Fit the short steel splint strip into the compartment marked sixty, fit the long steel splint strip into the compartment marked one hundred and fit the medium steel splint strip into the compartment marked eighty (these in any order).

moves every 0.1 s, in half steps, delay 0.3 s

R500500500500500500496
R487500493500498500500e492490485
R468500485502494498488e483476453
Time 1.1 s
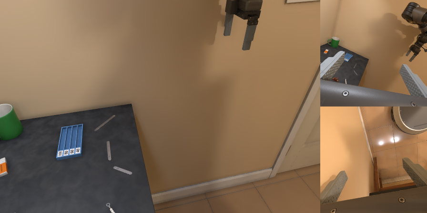C538 R553568416500600500522500403110e502483389 L500532252466507594592481534110e581540163

R443500473504488496500e474454416
R418500462503482494492e475434392
R401498456505480493500e479444369
R397498454505480493492e484472359
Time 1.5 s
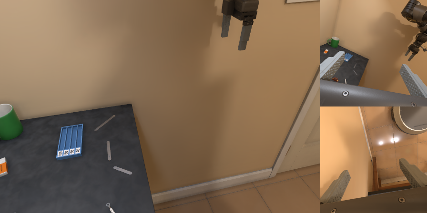C538 R547568414501600501526501404098e499479381 L500531253466507594592481534110e581541163

R397500456505480493500e493492364
R397502458505478491492
R396502462505478491500
R394502464505478493492
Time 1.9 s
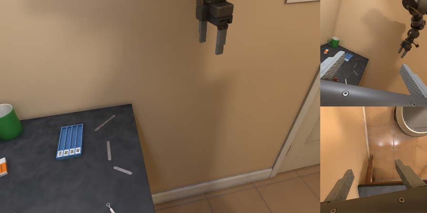C538 R526568404506600505540502408082e496471354 L500532252466507594592481534110e581540163

R393500470506480495500
R391502475505480493494
R392502481503478494500
R390502487503478494493
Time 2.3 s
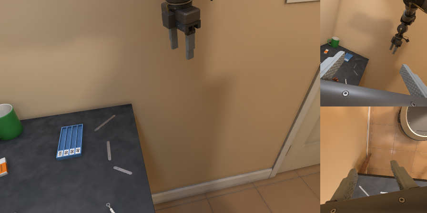C538 R504568397510599510554503416066e498472335 L500532252466507594592481534110e581540163

R391500493505480493500
R389502497505480493494
R387502499504478496500
R386500501504478496494
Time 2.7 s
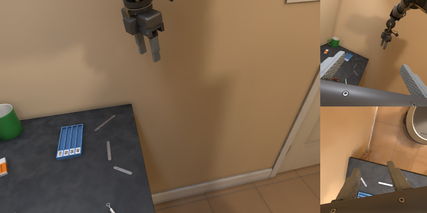C538 R481568394514598515566502425053e498474334 L500532252466507594592481534110e581540163

R390502503503480494500
R392504503503480494497e491526611
R408504503504482496500e499530609
R430500503502486500500
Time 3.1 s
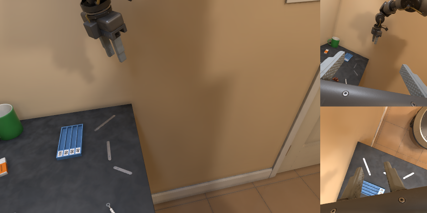C538 R458568393517596520577500436041e496477348 L500532252466507594592481534110e581540163

R460498502
R484498502
hold
hold
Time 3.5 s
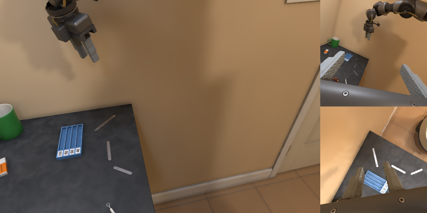C538 R443569394517596524582500443038e496484366 L500532252466507594592481534110e581540163

hold
hold
R500506500e500506498 L500506500e500506500
R500516500e500518498 L502516500e500516500
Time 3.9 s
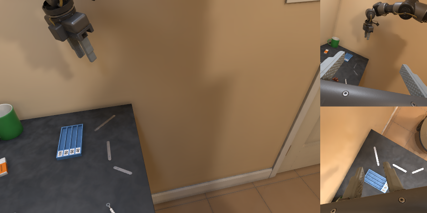C538 R442568394516596524582500443038e496484366 L500532252466507594592481534110e581540163

R500528500e500528500 L502526500e500528500
R500536500e500538500 L500536500e500536500
R500546500e500546500 L498546500e500544500
R500556500e500554500 L500554500e502550502
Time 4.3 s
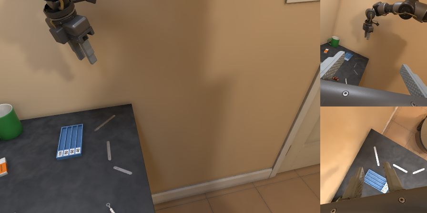C538 R442572394516596524582500443038e496487366 L500535252466507594592481534110e581543163

R500554500e500554502 L500554500e502548502
R502548500e500550500 L500550500e502546502
R500544500e500544500 L500544500e500544500
R500544500e500544498 L502542500e500544500
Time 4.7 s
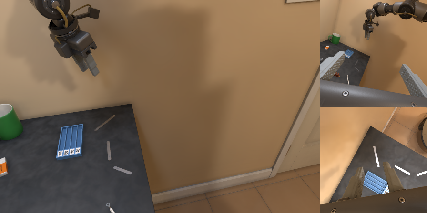C538 R442583394516596524582500443038e496498367 L500545252466507594592481534110e581553164

R500544500e500544500 L502544500e500544500
R500544500e500544500 L500546500e500544500
R500542500e500544498 L500544500e500544500
R500542500e500544498 L500542500e500544500
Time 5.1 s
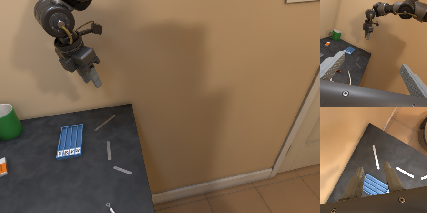C538 R442592394516596524582500443038e496507367 L500555252466507594592481534110e581562164

R500542500e500544498 L500542500e500544500
R502544500e500546500 L500544500e500544500
R500544500e500546500 L500544500e500544500
R500544500e500546500 L500544500e500544500
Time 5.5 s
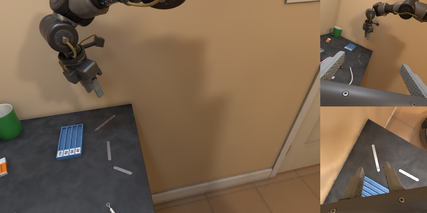C538 R442601394516596524582500443038e496516367 L500564252466507594592481534110e581572164

R500546500e500546500 L500546500e500546500
R500544500e500544498 L500542500e500544500
R500544500e500546498 L502544500e500546500
R500544500e500546500 L502546500e500546500
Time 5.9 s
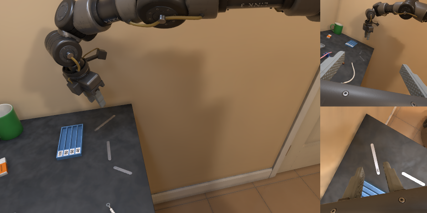C538 R442612394516596524582500443038e496525367 L500575252466507594592481534110e581581164

R500542500e500544498 L500544500e500546500
R500534500e500536496 L500532500e496542498
R500520500e500524498 L500520500e498528498
R502508500
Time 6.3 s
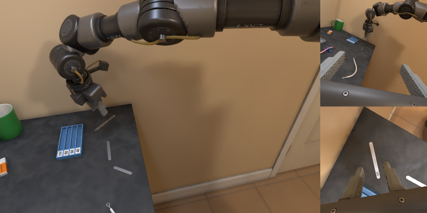C538 R442620394516596524582500443038e496535367 L500583252466507594592481534110e581591163

R502502500502500500500
R502502500
hold
L500502500
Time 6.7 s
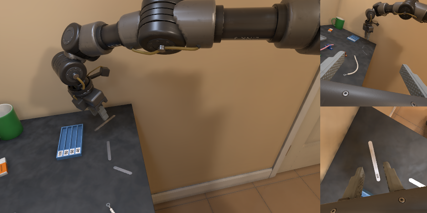C538 R443622394516596524583500444038e496538366 L500585252466507594592481534110e581594163

hold
R502506504498500500492
R505520508e498504500
R507532511500500500486
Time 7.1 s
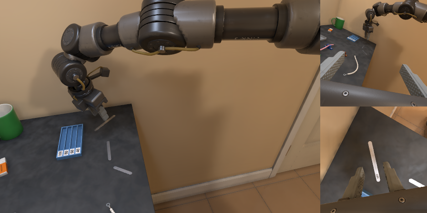C538 R443622394516596524583500443038e496538366 L500585252466507594592481534110e581594163

R507534509
R507530505500500500497
R502524502
R502520502
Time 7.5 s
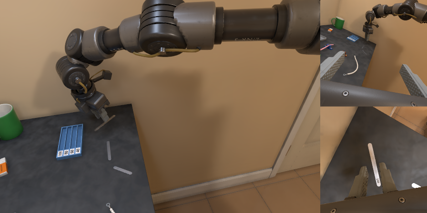C538 R444628396517596524582500443024e496540366 L500585252466507594592481534110e581594163

hold
hold
hold
R500504500500500498480
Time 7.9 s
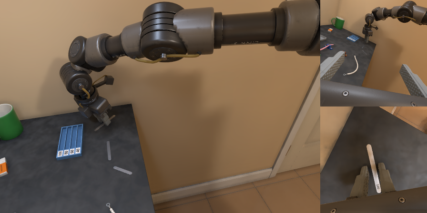C538 R444631396516596524582500443021e497543367 L501585252466507594592481534110e581594163

hold
R500506500500500500500
hold
hold
hold
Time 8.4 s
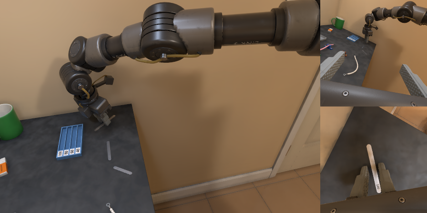C538 R444631396516596524582500443008e497543367 L500585252466507594592481534110e581594163

hold
hold
R498488498500498500500
R491472495498494502500
R476460484497484508500
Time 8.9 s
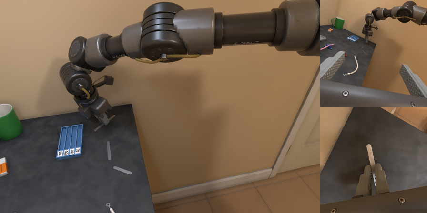C538 R444631396516596524582500443008e497543367 L501585252466507594592481534110e581594163

R467462475495474513500
R459468470495468515500
R455478470495466515500
R455488470494466517500
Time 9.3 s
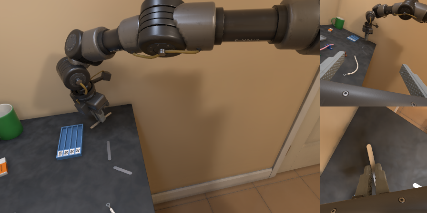C538 R440625393509597523588503453008e496537362 L500585252466507594592481534110e581594163

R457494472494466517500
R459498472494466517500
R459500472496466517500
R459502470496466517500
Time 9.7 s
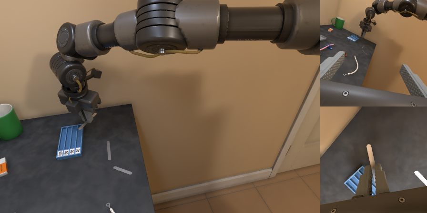C538 R431622387493598519596512475008e496535357 L500585252466507594592481534110e581594163

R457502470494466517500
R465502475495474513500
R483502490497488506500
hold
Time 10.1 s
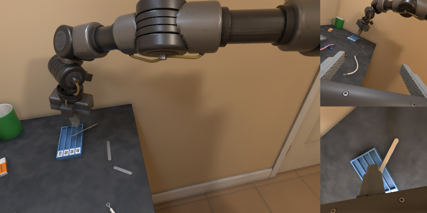C538 R421622380476597511597524501000e495536355 L500585252466507594592481534110e581594163

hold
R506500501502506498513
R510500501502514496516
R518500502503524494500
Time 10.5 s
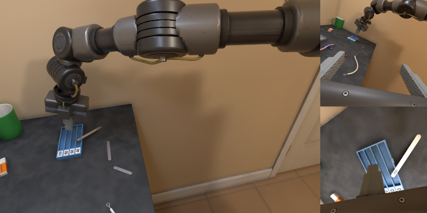C538 R420622379474596509597525503000e495537355 L500585252466507594592481534110e581594163

R524500502505530493515
R526500501507534491500
R526498503507534491503
R527498505505534491500
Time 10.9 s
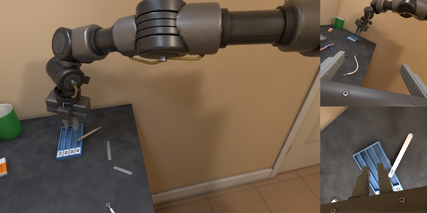C538 R424622380481597516597521487020e496536352 L500585252466507594592481534110e581594163

R528500503505534491503
R528500503505534491500
R526500501505534491503
R526500503507534491500
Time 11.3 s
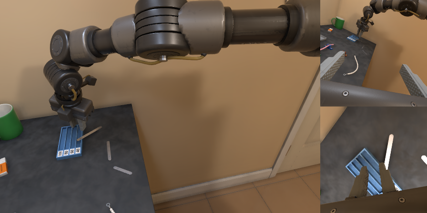C538 R429622381491597523593517466026e496534350 L500585252466507594592481534110e581594163

R524502502505532491500
R518500502503526494500
R512500503503518494500
R508500501
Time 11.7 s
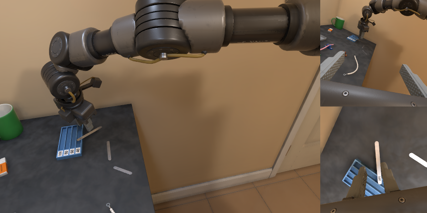C538 R434622381503596528583513446029e496534351 L500585252466507594592481534110e581594163

hold
hold
hold
hold
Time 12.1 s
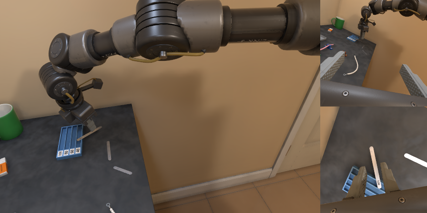C538 R436622381507596529579512439029e496535353 L500585252466507594592481534110e581594163

R500512502500500500493
R500526504
R500530504
R496522502
R498518500
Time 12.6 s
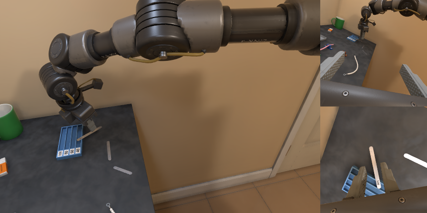C538 R436625381508596529579512439029e496537353 L500585252466507594592481534110e581594163

R498514500
R498508500
hold
hold
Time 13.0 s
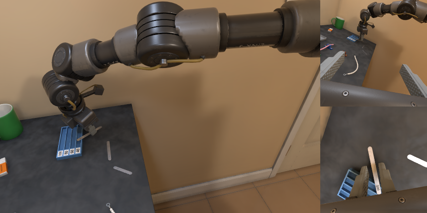C538 R435629382508596529579512439022e496541355 L500585252466507594592481534110e581594163

R500498500500502500479
hold
R500500500
hold
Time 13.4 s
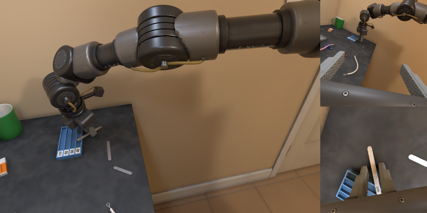C538 R435629382508596529578512439021e496541356 L500585252466507594592481534110e581594163

hold
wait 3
R500486498498498500500
R496474498498496502500
R488468497498488504500
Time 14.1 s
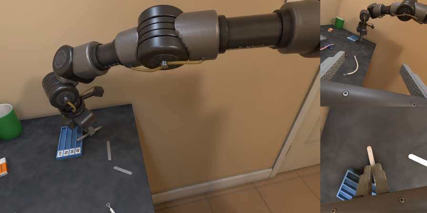C538 R435629382508596529578512439008e496541356 L500585252466507594592481534110e581594163

R481472496498476504500
R473478493499468506500
R467482493499466508500
R465488491499464508500
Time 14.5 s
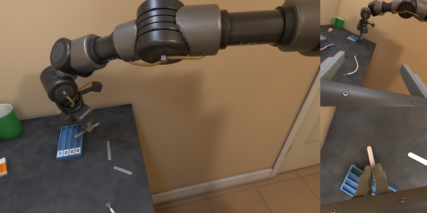C538 R433624381503596528583513446008e495537354 L500585252466507594592481534110e581594163

R467494493499462508500
R469498493497462508500
R469500493497464508500
R469502491497464508500e501516508
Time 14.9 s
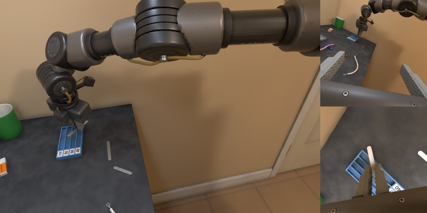C538 R426621379491596526594517469008e496536351 L500585252466507594592481534110e581594163

R469504491499462508500
R467504491499462508500
R467504491497466508500
R475506494497474506500
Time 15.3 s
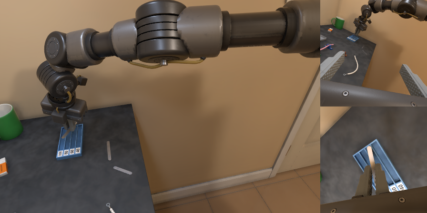C538 R420622378479596520597522495008e496539353 L500585252466507594592481534110e581594163

R483506496498482504500
hold
R496500498
hold
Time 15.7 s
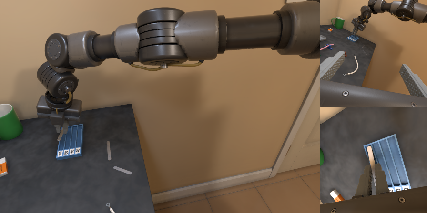C538 R414623376471595514595527514008e496542358 L500585252466507594592481534110e581594163

hold
hold
R502510500500498500500
R502518500
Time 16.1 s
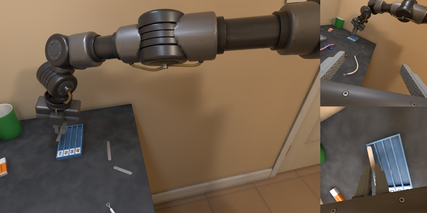C538 R414623376471595514595527514008e496543359 L500585252466507594592481534110e581594163

R500522500
R498518502500500500511
R500510500
hold
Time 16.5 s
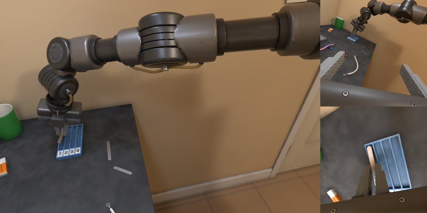C538 R414626376471595514595527515008e496545360 L500585252466507594592481534110e581594163

hold
R500500500
hold
hold
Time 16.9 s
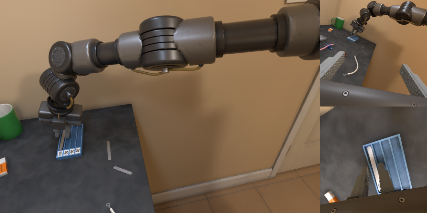C538 R414627376471595514595527515019e496546360 L500585252466507594592481534110e581594163

hold
hold
R506486497502500500500
R516474494504500498513
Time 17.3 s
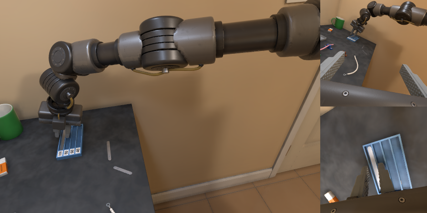C538 R414627376471595514595527515019e496546361 L500585252466507594592481534110e581594163

R535470485510498495500
R556476478518498494500
R572482473525498491506
R578486472529500489500
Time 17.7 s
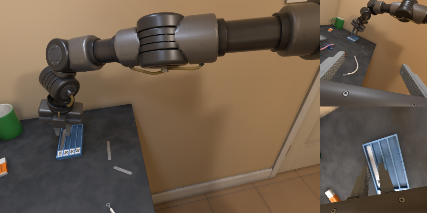C538 R419623375473595518596524517032e496541350 L500585252466507594592481534110e581594163

R582494474531500489500
R584500474533498487500
R574502475529498489500
R550504481519500492500
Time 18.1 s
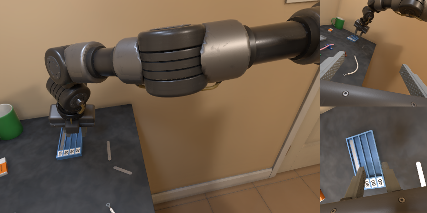C538 R433621370478592534596516521033e502539320 L500585252466507594592481534110e581594163

R530506495512500495500e517500470
R518508502510500497500e503452490
R527508493510500495500e503424494
R532504483508500495500e507440489
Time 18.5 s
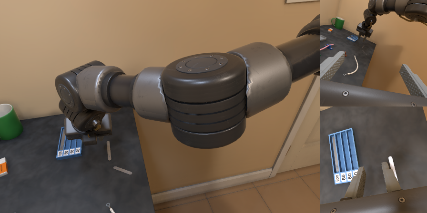C538 R444621366482586547597507524033e509542306 L500585252466507594592481534110e581594163

R532506483508498495500e512474481
R529508487510498497500e511478485
R529512491510500497500e507480491
R518504494508500497500e504482498
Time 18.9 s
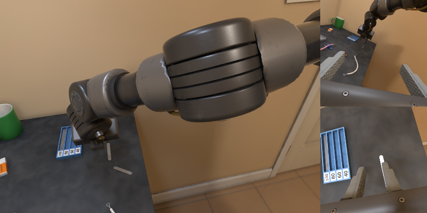C538 R449622364484584551597503525033e510531304 L500585252466507594592481534110e581594163

Re502496498
hold
hold
R500504500500502500495
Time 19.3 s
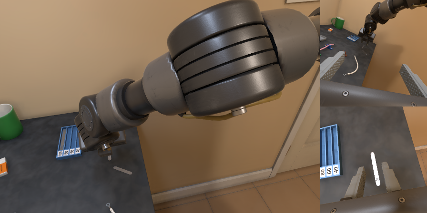C538 R453624363486582556597500525033e511528303 L500585252466507594592481534110e581594163

R498512504
R499522506498500500491
R499526508
R501524506500500500497
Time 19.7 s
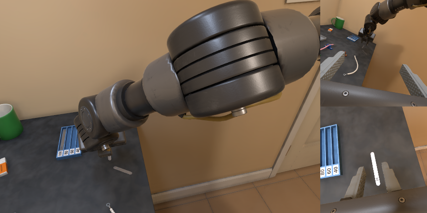C538 R453625363486582556597500524028e511529303 L500585252466507594592481534110e581594163

R500520504
R498516500
R500510500
hold
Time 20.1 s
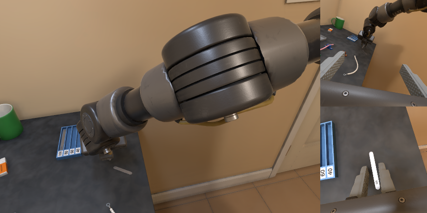C538 R453630364486582556597500524021e510532304 L500585252466507594592481534110e581594163

hold
R500504500500500500479
hold
hold
hold
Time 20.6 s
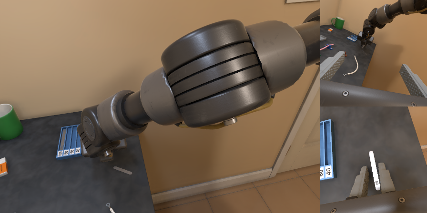C538 R453630364486582556597500525021e510533304 L500585252466507594592481534110e581594163

hold
hold
hold
hold
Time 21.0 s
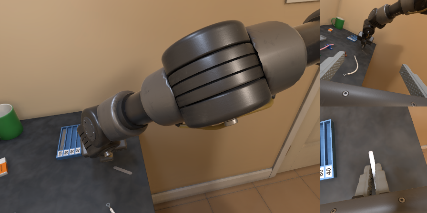C538 R453630364486582556597500525008e510533304 L500585252466507594592481534110e581594163

R498490502498500500500
R492474505496500500500
R471458511494502501500
R451456517490502503500
R436466524486502505500
R430480527484502506500
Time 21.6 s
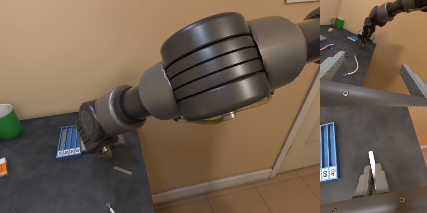C538 R449624365486583554597501524008e509529306 L500585252466507594592481534110e581594163

R426490527484502506500e467512574
R426498525484502506500e469532577
R426506525484502506500e470542587
R428508527484502506500e470542599
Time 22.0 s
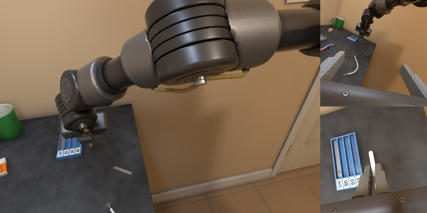C538 R436621370484587546597507522008e502527320 L500585252466507594592481534110e581594163

R440512524486502505500e481544596
R454508519490502505500
R475506509
R490502501
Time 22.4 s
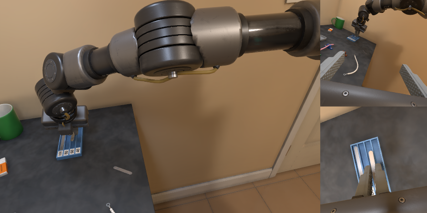C538 R422622375482591537597512519008e497536339 L500585252466507594592481534110e581594163

hold
hold
hold
R500510500498500500500
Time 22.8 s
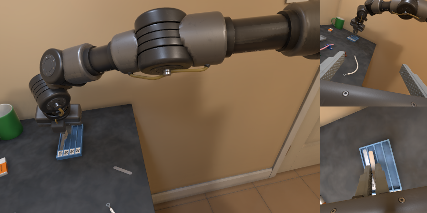C538 R418623376481591536597513519008e496540346 L500585252466507594592481534110e581594163

R500518500
R502522500
R500518500500500500511
R500510500
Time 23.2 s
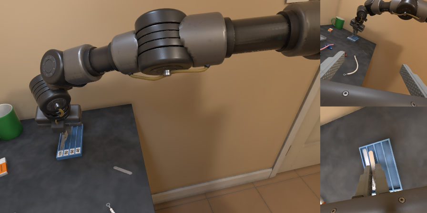C538 R418625376481592535597514519008e496541346 L500585252466507594592481534110e581594163

hold
hold
hold
hold
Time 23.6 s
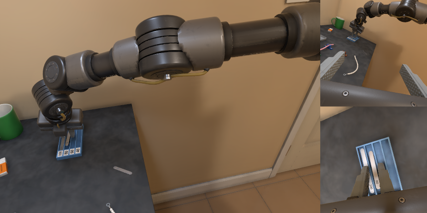C538 R418627376481592535597514518019e496543347 L500585252466507594592481534110e581594163

R504486498500496500500
R511472491500492500509
R530470479502482498500
R551480467502472496514
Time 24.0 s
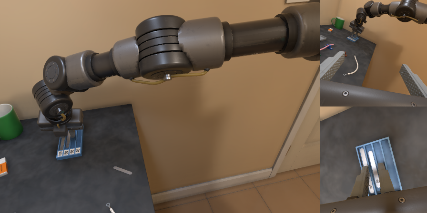C538 R419626376480592534597514520019e496542346 L500585252466507594592481534110e581594163

R564486459503466494500
R568488457503464494500
R564492459501464494500
R561496464501466494500
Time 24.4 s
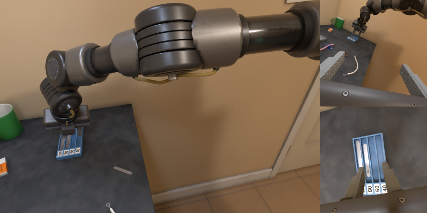C538 R428622370476592532592511537033e499533328 L500585252466507594592481534110e581594163

R561500464501466494500
R562502460503464494500
R560500460504464496500e533486445
R559502462502464496500e525456467
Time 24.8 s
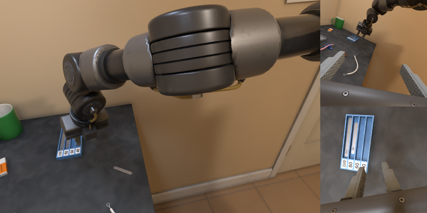C538 R442621361472592526578507562033e506530311 L500585252466507594592481534110e581594163

R563504462501464494500e517432488
R566508457501464494500e516432494
R566512455503464494500e516444494
R562514460503468494500e512456499
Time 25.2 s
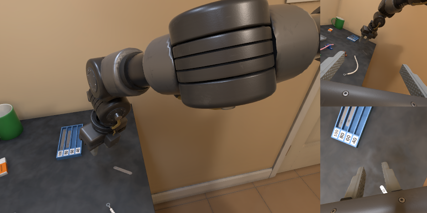C538 R453621354469593520563504578033e511522303 L500585252466507594592481534110e581594163

R547512469502474496500e508470501
R530508481500482498500e504484502
R515506490500492498500e502494500
hold
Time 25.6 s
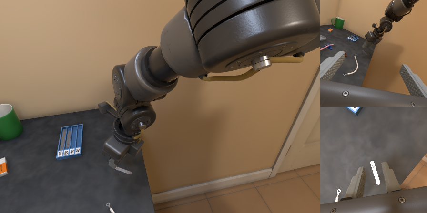C538 R465624346468594515543501590033e514513302 L500585252466507594592481534110e581594163

hold
hold
R496512502500500500495
R494522505500500500491
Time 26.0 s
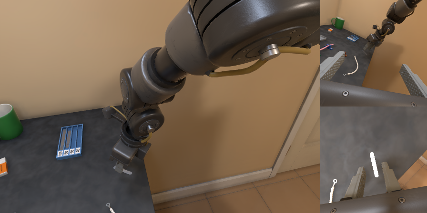C538 R467624344468594513540500592033e515512302 L500585252466507594592481534110e581594163

R494526503
R494524503500500500489
R498520500
R500516502
R500510500
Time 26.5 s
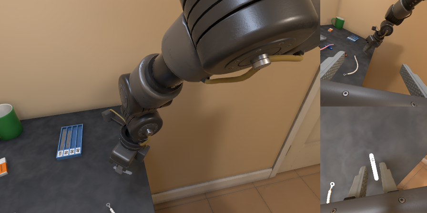C538 R466629345469594513539500592021e513516303 L500585252466507594592481534110e581594163

hold
R498504500500500500479
hold
hold
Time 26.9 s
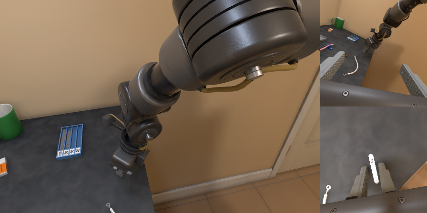C538 R466631345468594514540500592021e512518303 L501585252466507594592481534110e581594163

R500504500
hold
hold
R498490502
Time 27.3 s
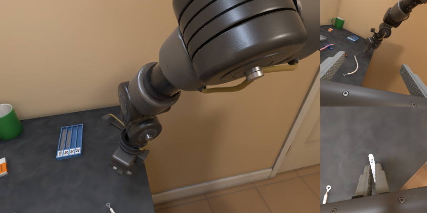C538 R466631345468594514540500592008e512518303 L500585252466507594592481534110e581594163

R493476507498502498500
R476466518494514499500
R463466530490526499500
R446468542488532499500
R436474547486534499500e471496557
R440484544486536499500e472516547
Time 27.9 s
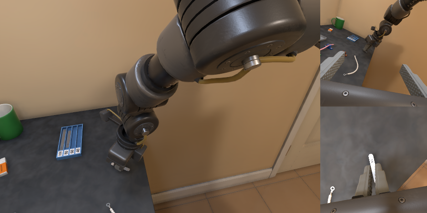C538 R463626347470594513545502589008e511513308 L500585252466507594592481534110e581594163

R446490542486536499500e476528539
R448494539486536499500e474532545
R448498539486536499500e475536549
R446502542486538499500e474536559
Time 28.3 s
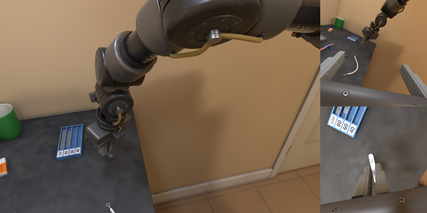C538 R451622356474596511566510574008e505515319 L500585252466507594592481534110e581594163

R446504542486536499500e476538563
R446504542486536499500e477536573
R444504540486536499500e480536580
R442504542486536501500e481540592
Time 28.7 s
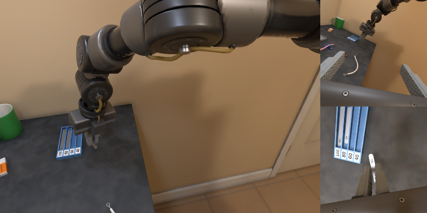C538 R438621366477597508585516550008e499523331 L500585252466507594592481534110e581594163

R446508540488534501500e490550599
R457508532490526501500e493546593 Le500502500
R472506521492518501500e499540568
R485502510e502522536
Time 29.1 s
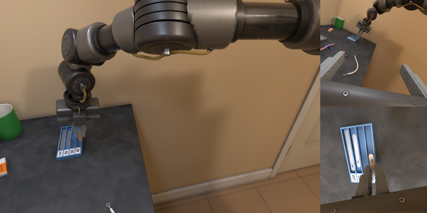C538 R428622373479598505594519528008e496531349 L500585252466507594592481534110e581593163

R492494501e501500512
R500498500500502500500
hold
R500500500500500500500
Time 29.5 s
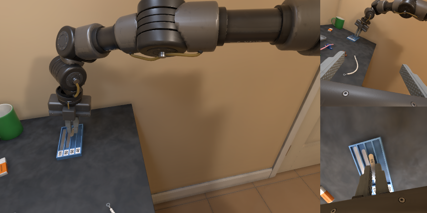C538 R423623377479598503597520517008e496536359 L500585252466507594592481534110e581594163

R500506500
R500516500
R500522500
R500522500
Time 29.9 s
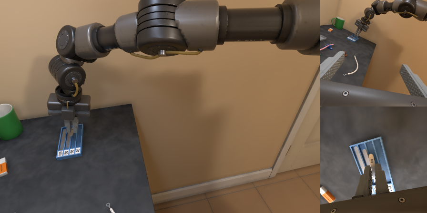C538 R423624377480598503597520516008e496537359 L500585252466507594592481534110e581594163

R500514500500500500511
R500506500
hold
hold
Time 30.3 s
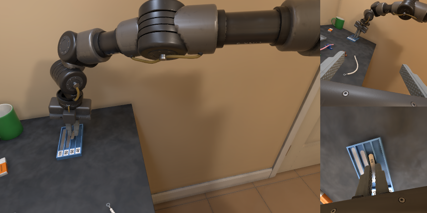C538 R423628377480598503597520516008e496540360 L500585252466507594592481534110e581594163

hold
hold
R502478500
R506458497502500502526
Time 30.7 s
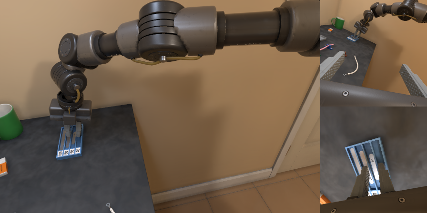C538 R423628377480598503597520516019e496540360 L500585252466507594592481534110e581594163

R519440492511502507500e498442400
R531430487521502512540e511444350
R535416485530502517540e528446332
R541412484532502519540
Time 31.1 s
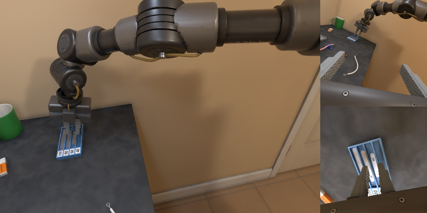C538 R423623377479598504597521516019e496533352 L500585252466507594592481534110e581594163

R539426488528502515500
R527446493521502512500
R516472498
hold
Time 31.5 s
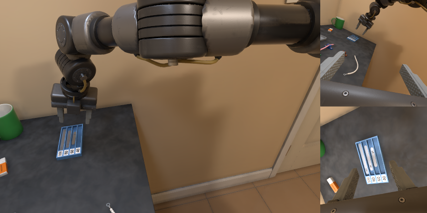C538 R432604373466591525593530520080e503523320 L500585252466507594592481534110e581594163

R500500500502500500500
hold
hold
hold
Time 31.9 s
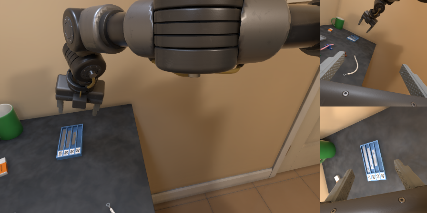C538 R434601373464588529593531521080e505523315 L500585252466507594592481534110e581594163

hold
hold
hold
hold
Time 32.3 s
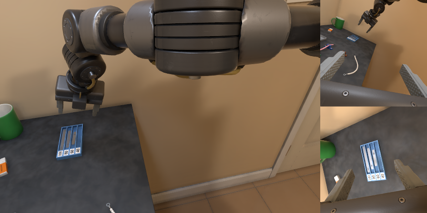C538 R434601373464588530593531521080e505523314 L500585252466507594592481534110e581594163

hold
hold
hold
hold
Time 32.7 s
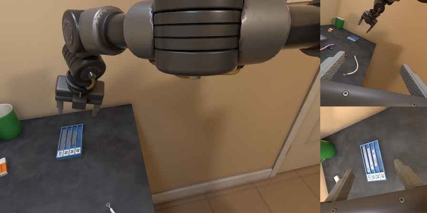C538 R434601373464588530593531521080e505523314 L500585252466507594592481534110e581594163

hold
hold
hold
hold
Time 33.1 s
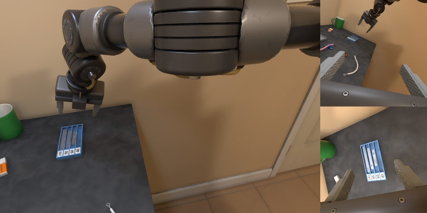C538 R434601373464588530593531521080e505523314 L500585252466507594592481534110e581594163

done
